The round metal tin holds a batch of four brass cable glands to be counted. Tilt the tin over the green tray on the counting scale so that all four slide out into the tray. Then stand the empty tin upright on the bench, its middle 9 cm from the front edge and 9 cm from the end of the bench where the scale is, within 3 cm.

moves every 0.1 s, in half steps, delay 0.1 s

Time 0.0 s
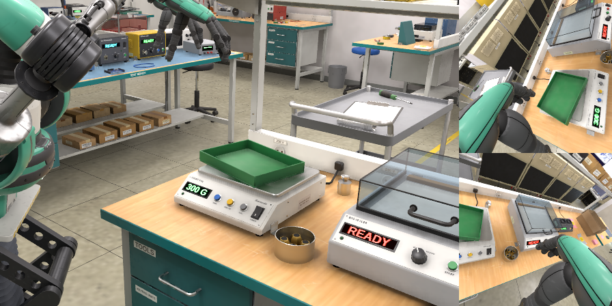C519 R485545531500600500599500512096t515488623i521606624m504606625r487607622l472604602e437534454 L466552617501600500401501488096t515512623i521394624m504394625r487393622l472396602e386555653

hold
Lt500501499i500498499
Lt500508497i500491496m500495498r500498499
Lt499515492i500484491m500490494r500492495l499495497
Lt501520487i500479485m500482487r500485490l499489492
Lt501516487i500484488m500482486r500483488l498483485
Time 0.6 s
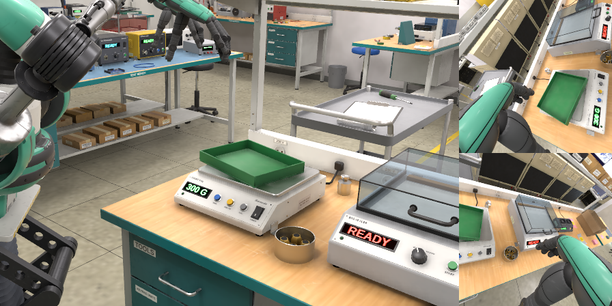C519 R485545531500600500599500512096t515488623i521606624m504606625r487607622l472604602e437534454 L466552617501600500401501488096t515520620i521388622m504389623r487390620l472394601e386555653

Lt499509491i500490490l499487488
Lt499505495m500494495r500492494
Lt500501498r500494495l499496495
Lt500499501i500502501m500500501r500499499l500499499
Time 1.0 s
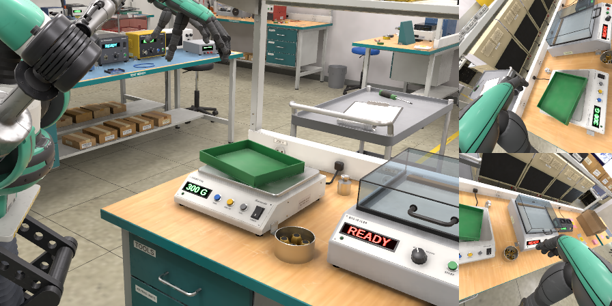C519 R485545531500600500599500512096t515488623i521606624m504606625r487607622l472604602e437534454 L466552617501600500401501488096t515536607i521371608m504371609r487373608l470378587e386555653

L505506488t500495504i500507505m500504504r500505504l502504504
L515518472500502500500t500496505m500505504
L524532454502504499500t500496504i500505504m500506504r500505504l501503503
L531542442504508498500t500497503m500504504
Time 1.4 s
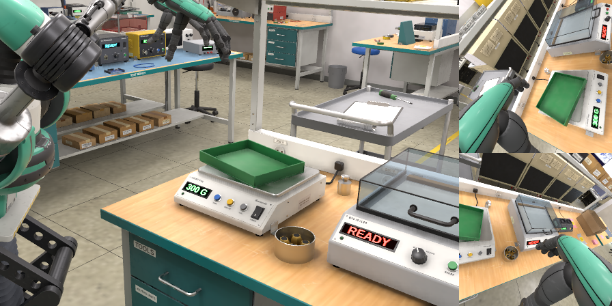C519 R485545531500600500599500512096t515488623i521606624m504606625r487607622l472604602e437534454 L467553615501600500401501489096t515532610i521376612m504374612r487375609l471381590e387555653

L537548432507510496500t500497502
L542554425509514495500t500497501i500502501m500501500
L544558419508516494500t500499500i500501501m500501500e538488483
L545560417508518494500t500499501i500501501m500502501e541486479
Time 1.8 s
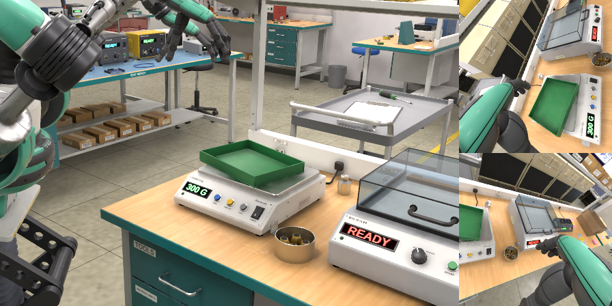C519 R485545531500600500599500512096t515488623i521606624m504606625r487607622l472604602e437534454 L475563602503600505400503495096t515529613i521378614m504378615r487377611l471381591e393554651

L546558418508518494500t500494504i500504502m500503502e544484476
L546560418509518495500t500489506i500506503m500504502
L549560419508520494500t500502499i500499500m500499500
L549562419510520493500i500496498m500497498
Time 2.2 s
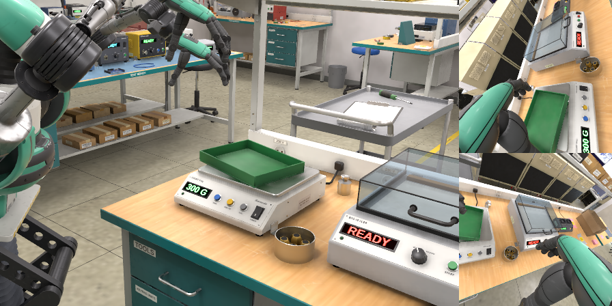C519 R485545531500600500599500512096t515488623i521606624m504606625r487607622l472604602e437534454 L484575585507599510401506508096t515522617i521383616m504381617r487377611l471381591e403551646

L548564422510520493500
L548564422510520493500m500499499e558496455
L548564422510522493500t500501499
L549564424512522492500
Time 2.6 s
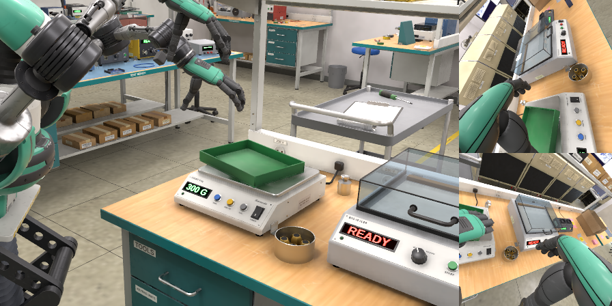C519 R485545531500600500599500512096t515488623i521606624m504606625r487607622l472604602e437534454 L494588570512598516403508523096t515528614i521379614m504378615r487377611l471381591e415550638

L550564425512524492500
L552566426512524492500
L553566428512526492500e554518439
L554568430513526491500e548518440
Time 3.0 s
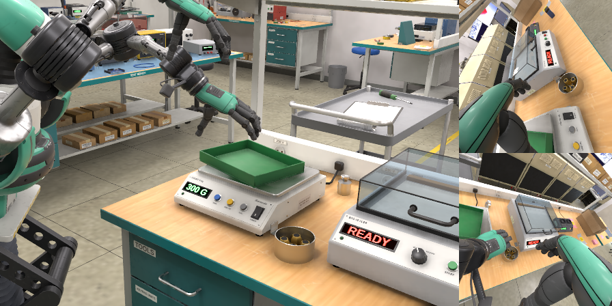C519 R485545531500600500599500512096t515488623i521606624m504606625r487607622l472604602e437534454 L504601554519596522408510539096t515528614i521379614m504378615r487377611l471381591e427553627

L553568433515528490500
L554570434515530490500
L554572439516532487500
L555572445516534487500
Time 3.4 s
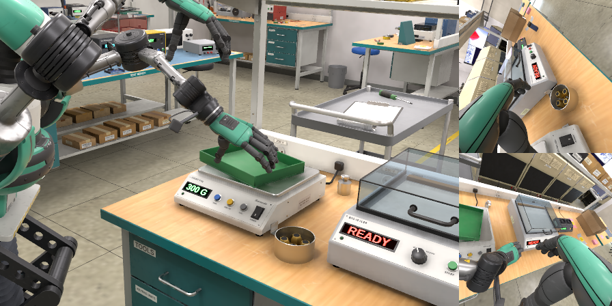C519 R485545531500600500599500512096t515488623i521606624m504606625r487607622l472604602e437533454 L515615540529592526418509557096t515528614i521379614m504378615r487377611l471381591e437558613

L552570453517534489500
L550564461517534489500e520534452
L546560472517534489500
L542552481516532487500
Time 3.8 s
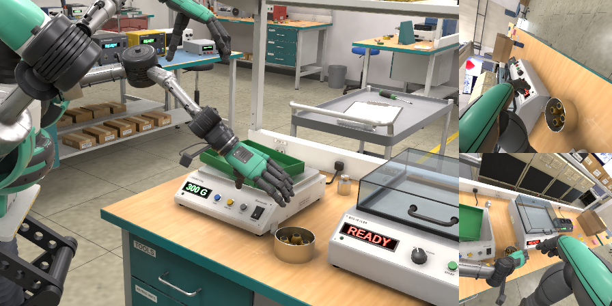C519 R485545531500600500599500512096t515488623i521606624m504606625r487607622l472604602e437533454 L525629530541586529434506575096t515528614i521379614m504378615r487377611l471381591e443566602

L536546491513528491500
L529536496512526492500
L528532502510520493500
L526532507506512495500
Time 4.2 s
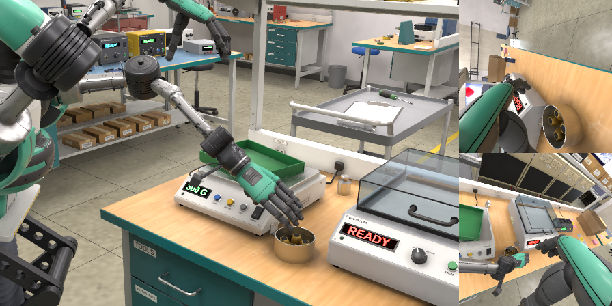C519 R485545531500600500599500512096t515488623i521606624m504606625r487607622l472604602e437534454 L533639527552581528451501587096t515528614i521379614m504378615r487377611l471381591e445573596

L519524506
hold
L503500501
hold
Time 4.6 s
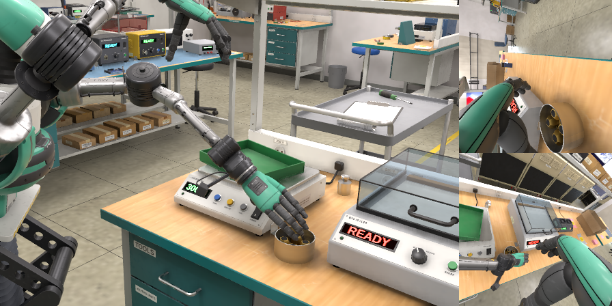C519 R485545531500600500599500512096t515488623i521606624m504606625r487607622l472604602e437534454 L537644527555579527456500590096t515528614i521379614m504378615r487377611l471381591e446576594

hold
L506512504
L514526506t500498502i500502502m500502502r500502502l500501501
L521538510t500497502i500502501m500501500l500502502
L524540512t500498501i500502501m500501501l500500501e503526479
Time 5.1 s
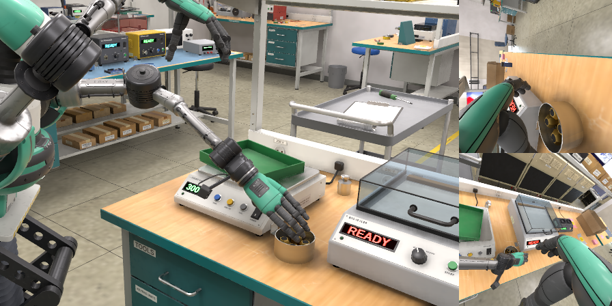C519 R485545531500600500599500512096t515488623i521606624m504606625r487607622l472604602e437534454 L538646528555579527456500590096t515528614i521379615m504379616r487378612l471382591e446578593

L524540512t500497502i500504503m500504503r500504503l500503503
L524534512t500497502r500506504l501504504
L521530510t500497502i500505503m500505503r500506504l500505505
L518524509t500495503i500506504m500507505r500506503l500505504
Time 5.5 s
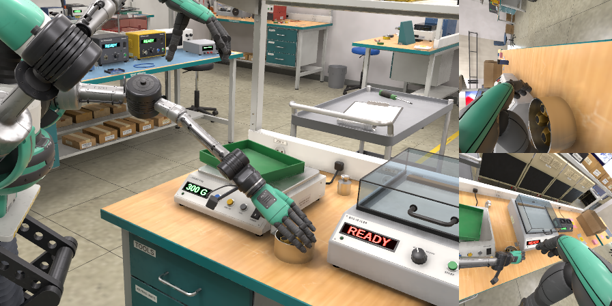C519 R485545531500600500599500512096t515488623i521606624m504606625r487607622l472604602e437534454 L543654530555579527456500590096t515524617i521383618m504382618r488382615l472386595e446584589

L514518506t500491505m500504503r500505503l500505504
L510512506t500491505i500505503m500505503r500505503l500505503
L506506504t500497501i500504502r500504503l500503502
Lt500492501i500510504m500507502r500509502l500506504
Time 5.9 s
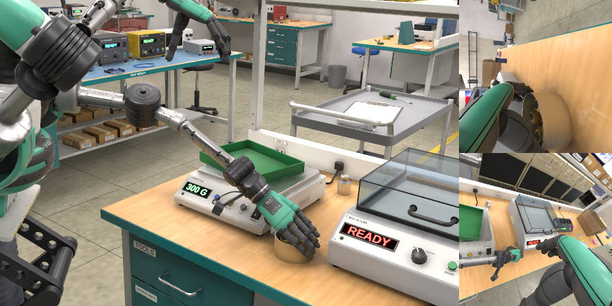C519 R485545531500600500599500512096t515488623i521606624m504606625r487607622l472604602e437534454 L546658532555579527456500590096t515516621i521389622m504388623r488389619l472393600e446589586

Lt501485502i500512504m500508502
Lt501487503i500511504m500507502r500506500l500505503
Lt500480503i500514504m500507502l500502501
Lt500475503i499517504m500506501
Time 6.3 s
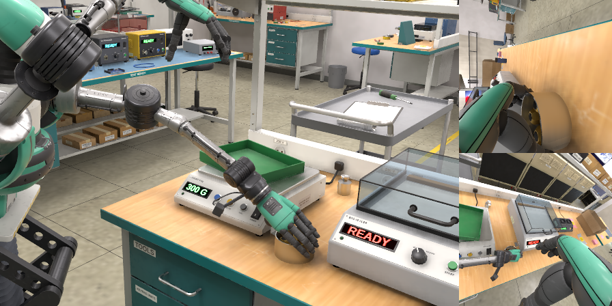C519 R485545531500600500599500512096t515488623i521606624m504606625r487607622l472604602e437534454 L547658532555579527456500590096t515509622i521395624m504397625r488398621l472399604e446590586

Lt500474503i499520504m500507500
L500500500t501472503r500502500l500501500
L500492500i499517503
L500482500
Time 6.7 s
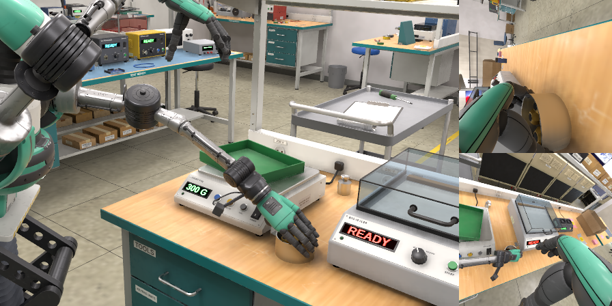C519 R485545531500600500599500512096t515488623i521606624m504606625r487607622l472604602e437534454 L547658532555579527456500590094t514508623i521398625m504400626r488400621l473402606e446590586

L500470500
L499464498
L497470499m500508501
R497498499 Lt500467503i499524501m500516500r500506501l499500500
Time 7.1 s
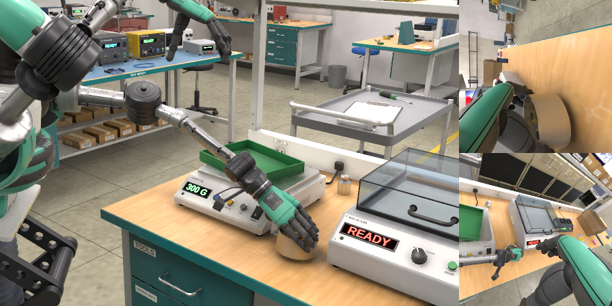C519 R485545531500600500599500512096t515488623i521606624m504606625r487607622l472604602e438534454 L547654532555579527456500590093t516506624i521398625m504399625r488401621l473405607e446587587

Ll499502501
hold
hold
L498476501
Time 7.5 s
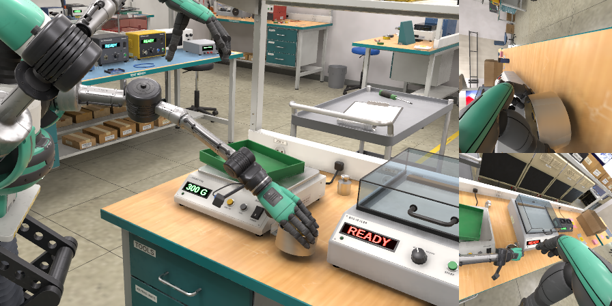C519 R485545531500600500599500512096t515488623i521606624m504606625r487607622l472604602e437534454 L547652532555579527456500590093t516507624i521399624m504399626r487406622l472408608e446586588

L497452504
L497426513
L493418522500496500500t498466502
L488408538500490500500
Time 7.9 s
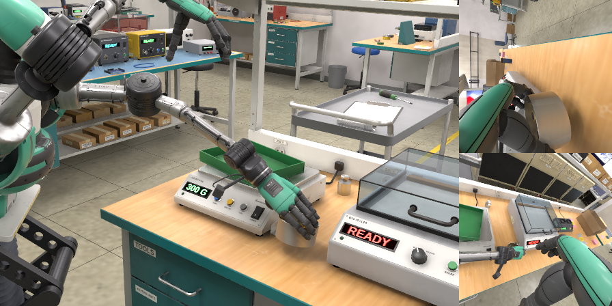C519 R485545531500600500599500512096t515488623i521606624m504606625r487607622l472604602e437534454 L546645533555579527456500590093t516507624i521399624m504399626r487406622l472407608e446582591

L481410555500486500500e486432556
L476418573500484500500e478434567
L473430583498486501500e474444572
L469444594493484504500
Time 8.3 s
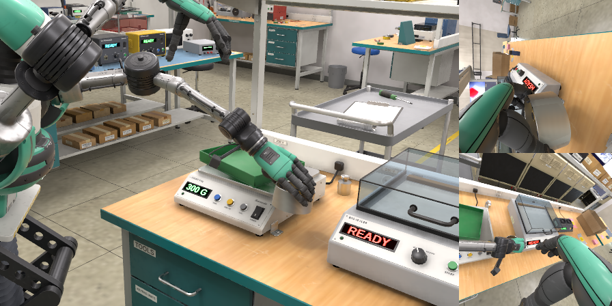C519 R485545531500600500599500512096t515488623i521606624m504606625r487607622l472604602e437534454 L543627543553579531449501586093t515507624i521399624m504399626r487406622l472407608e443569602

L468452601489484505500
L468462604486484507500
L467468607486486507500e453486580
L466476609486486507500e448494578
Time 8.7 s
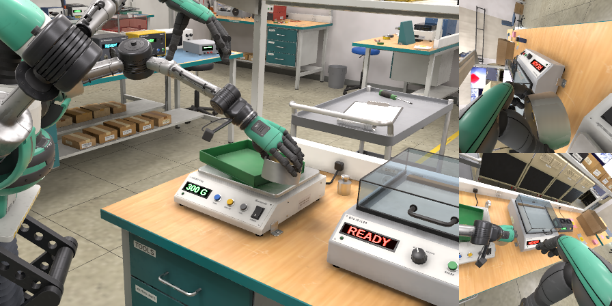C519 R485545531500600500599500512096t515488623i521606624m504606625r487607622l472604602e437534454 L537618563548582531440505580093t515507624i521399624m504399626r487406622l472407608e436563619

L466482609488486508500e445498573
L466488609488488508500e445506568
L466492609488488506500t499468503m500516500r501501500e443510565
L466496609488488506500e441516561
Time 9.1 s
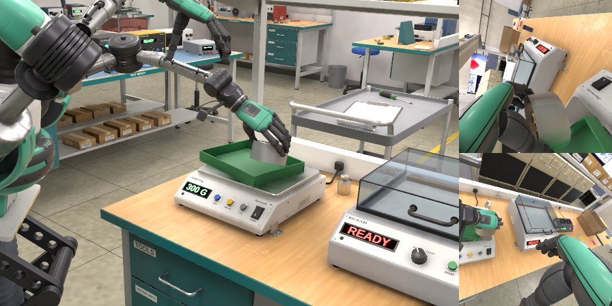C519 R485545531500600500599500512096t515488623i521606624m504606625r487607622l472604602e437533454 L530614584541587528433508574093t515507624i521399624m504399626r487406622l472407608e425562634

L465496608490490507500e444516553
L468498604492492506500e447516545
L469500594493494504500e450516539
L473502583495494503500e456516529
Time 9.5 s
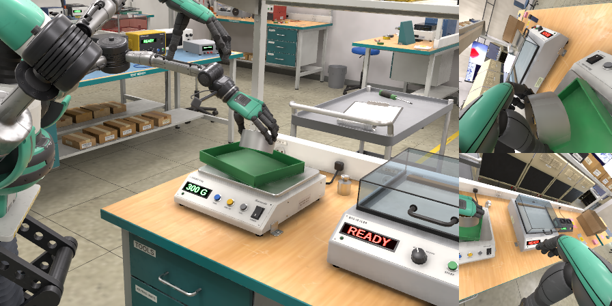C519 R485545531500600500599500512096t515488623i521606624m504606625r487607622l472604602e437534454 L524614606536590524428511568093t514508624i521399624m504399626r488406622l472407608e413566646

L476502568
L487500540
L494500514
hold
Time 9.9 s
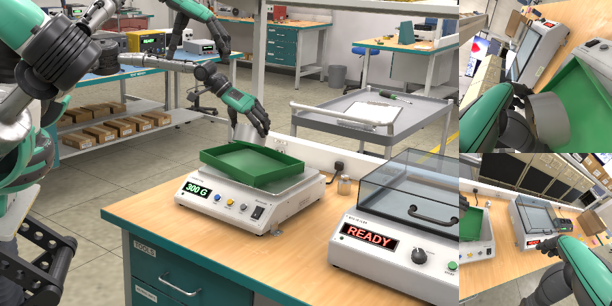C519 R485545531500600500599500512096t515488623i521606624m504606625r487607622l472604602e437533454 L519615620535591522426512566094t514508624i521399624m504399626r488406622l472407608e405569650

Lt501468503
hold
hold
hold
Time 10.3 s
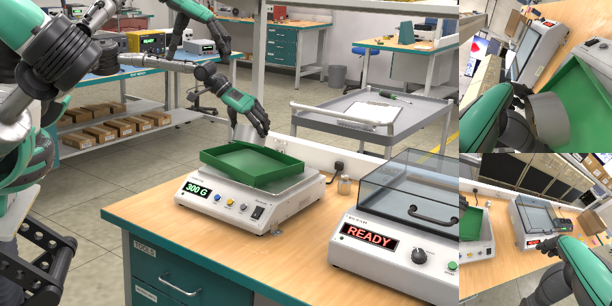C519 R485545531500600500599500512096t515488623i521606624m504606625r487607622l472604602e437533454 L519615620534591522426512566093t514508624i521399624m504399626r488406622l472407608e405569651

hold
L499496498
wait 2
L498492501490498503500
L499488503481494507500
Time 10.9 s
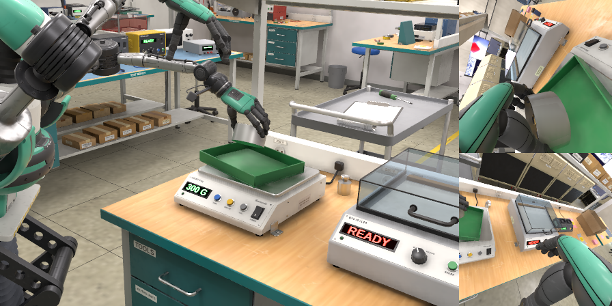C519 R485545531500600500599500512096t515488623i521606624m504606625r487607622l472604602e437533454 L519615620534591522426512566093t515508624i521399624m504399626r488406622l472407608e406569650

L500486504473492509500
L500490504468492512500
L498492505466490513500
L496498506464490514500
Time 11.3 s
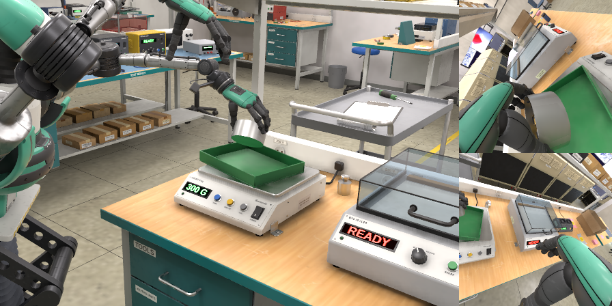C519 R485545531500600500599500512096t515488623i521606624m504606625r487607622l472604602e437533454 L519613620527596505421519559093t515508624i521399624m504399626r488406622l472407608e406570650

L498498505463488512500
L497502508463488512500
L496502506463490512500
L496504506464490514500t501470503m500517500
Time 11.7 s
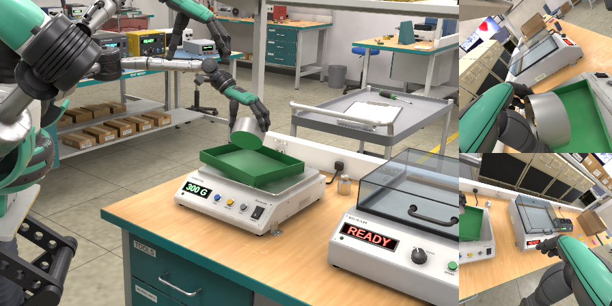C519 R485545531500600500599500512096t515488623i521606624m504606625r487607622l472604602e437533454 L518614621518597482415525547093t515508624i521399624m504399626r488406622l472407608e407573651

L498504505464490514500e504510498
L498506505464490514500
L496508506463490512500
L496510506463488512500
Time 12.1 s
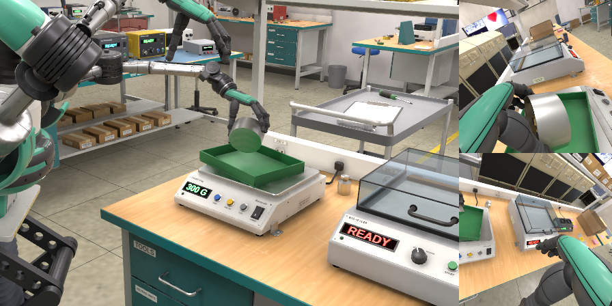C519 R485545531500600500599500512096t515488623i521606624m504606625r487607622l472604602e438534454 L518615621511591460410526535093t515508624i521400625m504400626r488407622l472407608e408576650

L498510505464488514500
L498512505464490514500
L500512504464490514500e507536496
L500514504463490512500e503540496
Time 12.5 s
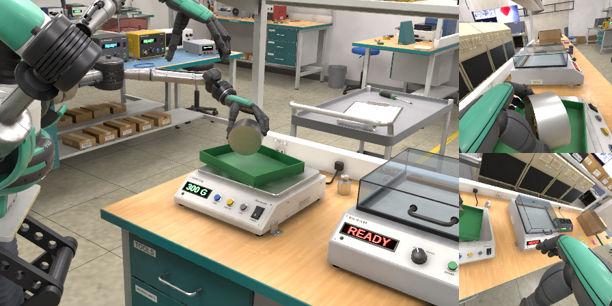C519 R485545531500600500599500512096t515488623i521606624m504606625r487607622l472604602e437534454 L517617621507579439405525521093t515508624i521400625m504400626r488407622l472407608e408581650

L499512503463488512500e501538497
L499508503464490514500e502534495
L497504504464490514500e500532496
L499504503464490514500
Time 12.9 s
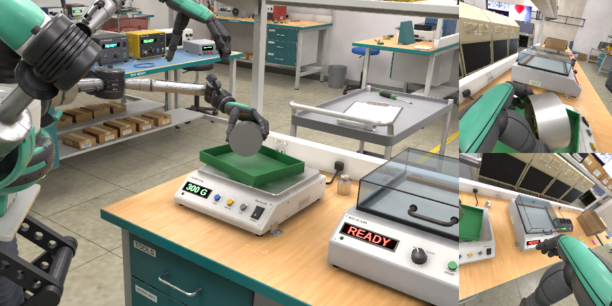C519 R485545531500600500599500512096t515488623i521606624m504606625r487607622l472604602e437533454 L517619621506562421402519508093t514508624i521400625m504400626r488407622l472407608e409588649

L499504503463488512500e495532498
L498506501463488512500
L498506501466490513500e494536496
L499504503468490512500t502470504i498522502
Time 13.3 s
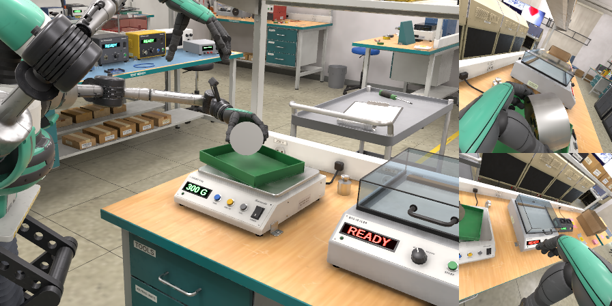C519 R485545531500600500599500512096t515488623i521606624m504606625r487607622l472604602e438534454 L517620621508541409401511497093t514508624i521400625m504400626r488406622l472407608e408595649

L498508501471492510500e495532494
L498508501475492508500e495530494
L497506499479494506500t502471504m500516500e495526496
L498506501483496506500
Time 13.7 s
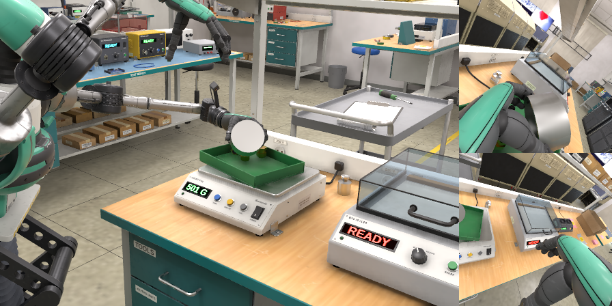C519 R485545531500600500599500512096t515488623i521606624m504606625r487607622l472604602e437533454 L517620621511523403401503489094t515509624i520400624m504400626r488407622l472407608e407601648

hold
hold
hold
L496478497503502496500e496502502
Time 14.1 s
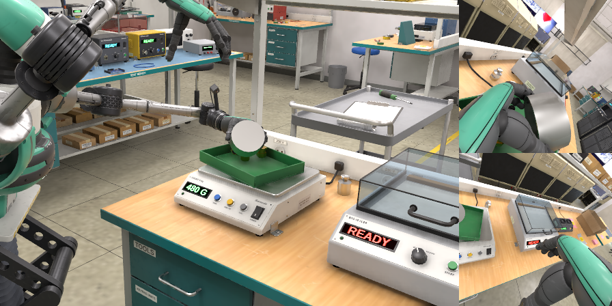C519 R485545531500600500599500512096t515488623i521606624m504606625r487607622l472604602e437534454 L517621622511518402401500488094t515509624i520400625m504400626r488407622l472407608e406603647

L494458496504504491500e495502503
L491454496507508483500e497506499
L489466496511512477500e504510494
L487480493515514472500t500471503e508518489
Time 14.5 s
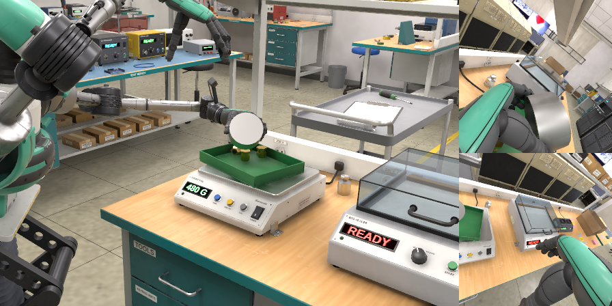C519 R485545531500600500599500512096t515488623i521606624m504606625r487607622l472604602e437533454 L516614621509521403401508492094t515509624i520400625m504400626r488407622l472407608e406603648

L485488492518516469500e508524485
L478494491517516467500e505528484
L472498489517518467500t500470503i500521502e503526485
L469496487517518467500e498520492
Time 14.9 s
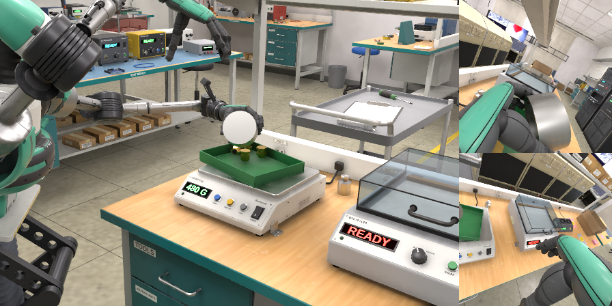C519 R485545531500600500599500512096t515488623i521606624m504606625r487607622l472604602e437534454 L512612620505530405405530505093t515509624i520401625m504401626r488407622l472407608e407608645

L466498486518518469500
L465498484517518467500
L461498486517516467500
L458498483517516467500
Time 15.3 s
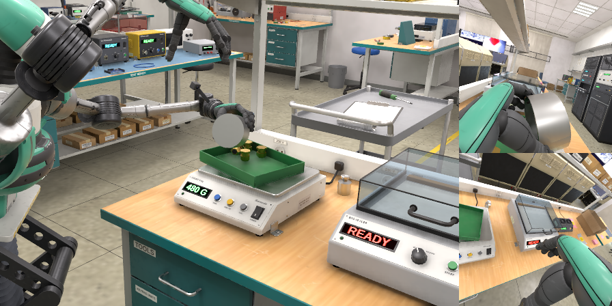C519 R485545531500600500599500512096t515488623i521606624m504606625r487607622l472604602e437534454 L505613617502541409416550521093t515509624i521401625m504401626r488407622l472407608e406611644

L453498483518518469500
L452500482518518469500
L452502480515518468500
L450504481515518468500e472516503
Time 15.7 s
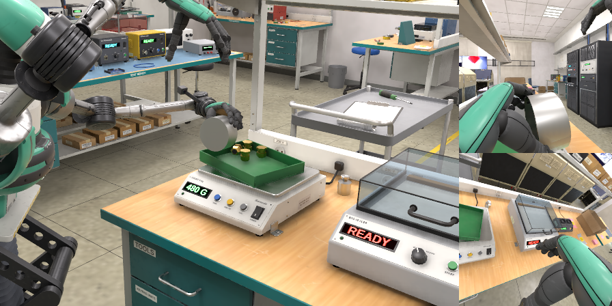C519 R485545531500600500599500512096t515488623i521606624m504606625r487607622l472604602e437534454 L496613614503552415432563537093t515509624i521401625m504401626r488407622l472407608e401612646

L450506481518518469500
L447506480518518469500
L447506480517518467500
L447508480517518467500
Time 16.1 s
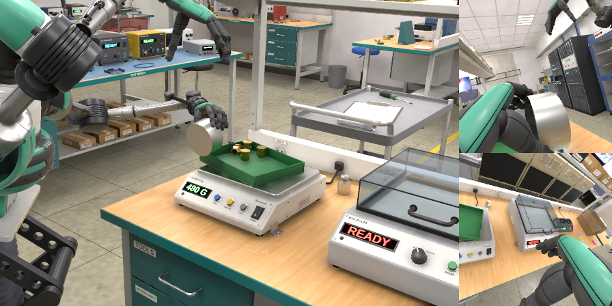C519 R485545531500600500599500512096t515488623i521606624m504606625r487607622l472604602e437534454 L486615610506561421453571552093t515509624i521401625m504401626r488407622l472407608e395615647

L447510480517518467500
L447512480516516469500
L447512480516516469500
L449514479518518469500e463490512
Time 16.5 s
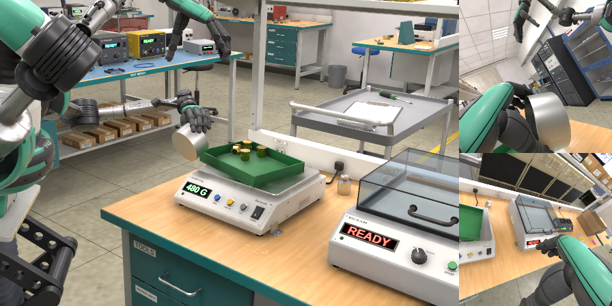C519 R485545531500600500599500512096t515488623i521606624m504606625r487607622l472604602e437534454 L476618606512568428476573564093t515509624i521401625m504401626r488407622l472407608e387615649

L450516481518518469500
L452518482518518469500
L452520482515518468500
L453522483517518467500
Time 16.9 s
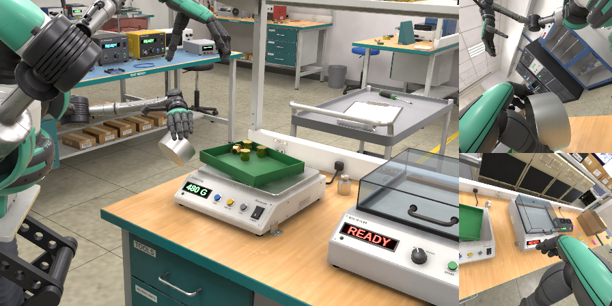C519 R485545531500600500599500512096t515488623i521606624m504606625r487607622l472604602e437534454 L466621603521573435501566575093t515509624i521401625m504401626r488407622l472407608e379613651

L456524484518518469500
L459524485518518469500
L461526484516518469500e468500498
L461530486516518469500e467502497
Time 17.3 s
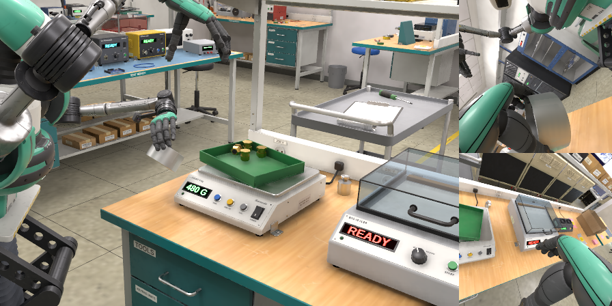C519 R485545531500600500599500512096t515488623i521606624m504606625r487607622l472604602e437534454 L458627600530575441524554581093t515509624i521401625m504401626r488407622l472407608e372614652

L464530487518516469500e468506494
L467532488517516467500e469512491
L470532489517518467500
L472534489518518469500
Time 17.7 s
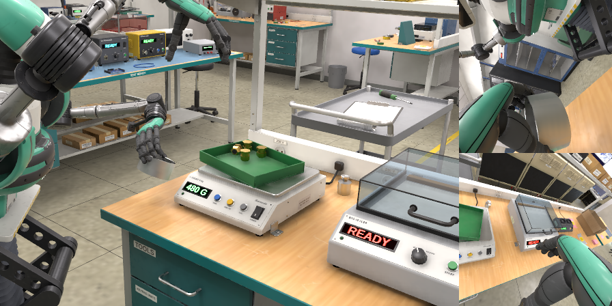C519 R485545531500600500599500512096t515488623i521606624m504606625r487607622l472604602e438534454 L451633598541573446544536582093t515509624i521401625m504401626r488407622l472407608e365615650

L475534490518518469500
L478536491518516469500
L481538494516516469500
L481544494513514473500
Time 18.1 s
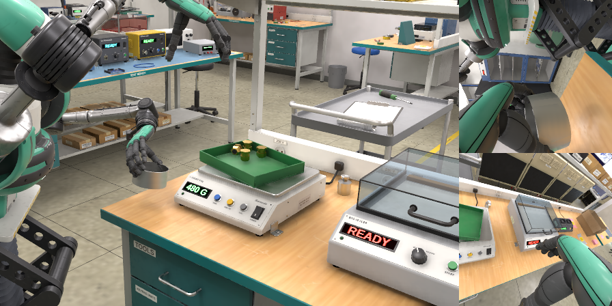C519 R485545531500600500599500512096t515488623i521606624m504606625r487607622l472604602e437534454 L447640596551569449559514579093t515509624i521401625m504401626r488407622l472407608e359618648

L484552495511512478500
L487558496507508487500e480508488
L491556496e487504493
L496546500
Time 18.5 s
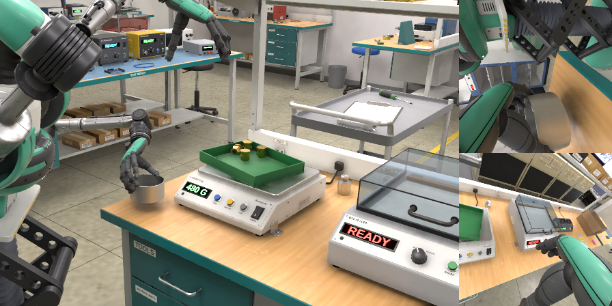C519 R485545531500600500599500512096t515488623i521606624m504606625r487607622l472604602e437534454 L444651595557565450566501575093t515509624i521401625m504401626r488407622l472407608e354622644

L498536501
L500518500
hold
hold
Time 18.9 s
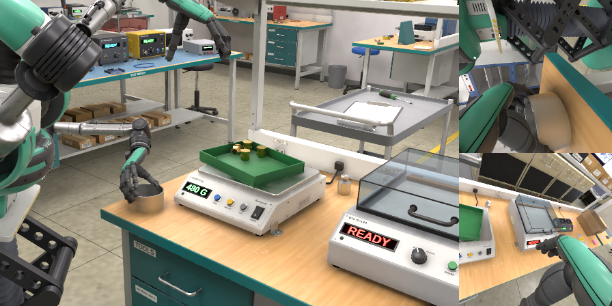C519 R485545531500600500599500512096t515488623i521606624m504606625r487607622l472604602e437534454 L444657595556565450566501575093t515509624i521401625m504401626r488407622l472407608e353623643

hold
L500500500t501485503i499510502m500508501
Lt501500500i500501500m500501500
Lt500501499i500499500m500499500r500499500l500499500
Lt499501499i500499500m500499500r500498500l500498499
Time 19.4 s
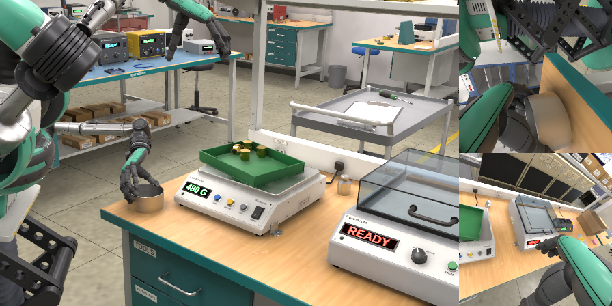C519 R485545531500600500599500512096t515488623i521606624m504606625r487607622l472604602e437534454 L444657595556566450566501575096t516511623i521399624m504400626r488407622l472407608e353623643

Lt499501499i500498500m500498500r500497500l500497499
Lt499503498i500498500m500497500r500496500l500497499
Lt500508496i500492497m500491497r500492500l500492496
Li500492497r500485497l500491495
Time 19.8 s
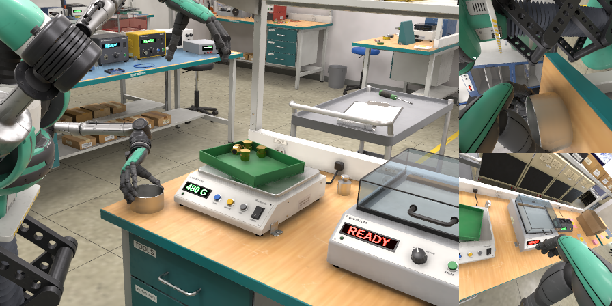C519 R485545531500600500599500512096t515488623i521606624m504606625r487607622l472604602e437534454 L444657595556566450566501575096t515513621i521396624m504397626r488403622l472404606e353623643

Lt500503499m500494497l500489494
Lt500499501
L495492503t500505498i500492495m500492495r500491495l500489492
L488480508t503510494i500489492m500490493r500490493l499487489
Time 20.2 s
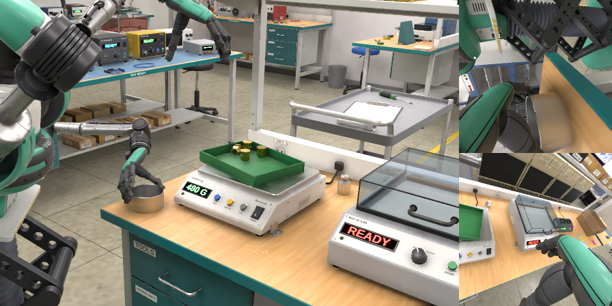C519 R485545531500600500599500512096t515488623i521606624m504606625r487607622l472604602e437534454 L444657595556566450566501575096t515518620i521389621m504389622r488389619l472393601e353623643

L482464514t500509495i500491494m500491494r500490493l499489491
L478454518t498505497
L473444523t499502498
L471438526
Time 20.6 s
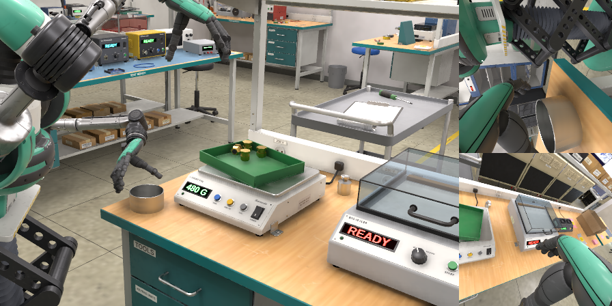C519 R485545531500600500599500512096t515488623i521606624m504606625r487607622l472604602e437534454 L440650598557566450566501575096t515528614i521378614m504378616r488378612l472382591e350621643

L469436527
L470440524
L475448522500500500500e486492498
L480454519
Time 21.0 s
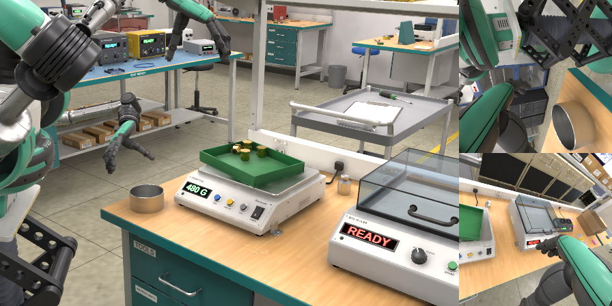C519 R485545531500600500599500512096t515488623i521606624m504606625r487607622l472604602e437534454 L434637603557566450566501575096t515528613i521378614m504378616r488377611l471381591e345620641

L487468514
L492484506
hold
hold
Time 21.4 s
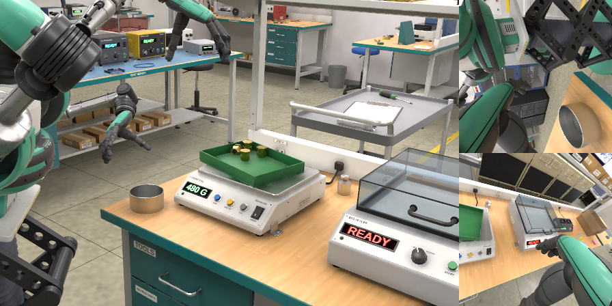C519 R485545531500600500599500512096t515488623i521606624m504606625r487607622l472604602e437534454 L431632606557566450566501575096t515528613i521378614m504378616r488377611l471381591e344620641

hold
hold
hold
L502500499
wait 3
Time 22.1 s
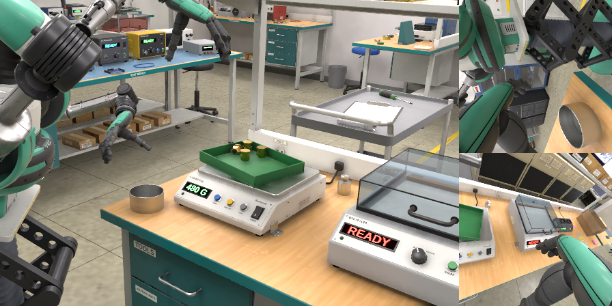C519 R485545531500600500599500512096t515488623i521606624m504606625r487607622l472604602e437534454 L432632606557566450566501575096t515528613i521378614m504378616r488377611l471381591e344620641

hold
hold
hold
hold
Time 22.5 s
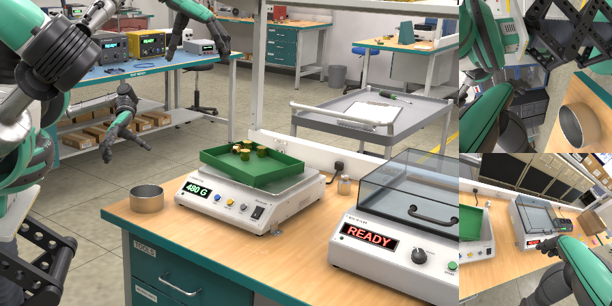C519 R485545531500600500599500512096t515488623i521606624m504606625r487607622l472604602e437534454 L432632606557566450566501575096t515528613i521378614m504378616r488377611l471381591e344620641

hold
hold
hold
hold
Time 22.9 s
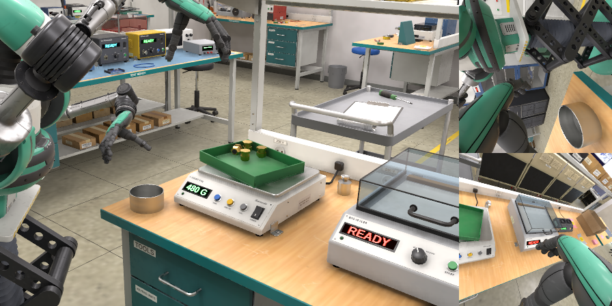C519 R485545531500600500599500512096t515488623i521606624m504606625r487607622l472604602e437534454 L432632606557566450566501575096t515528613i521378614m504378616r488377611l471381591e344620641

done
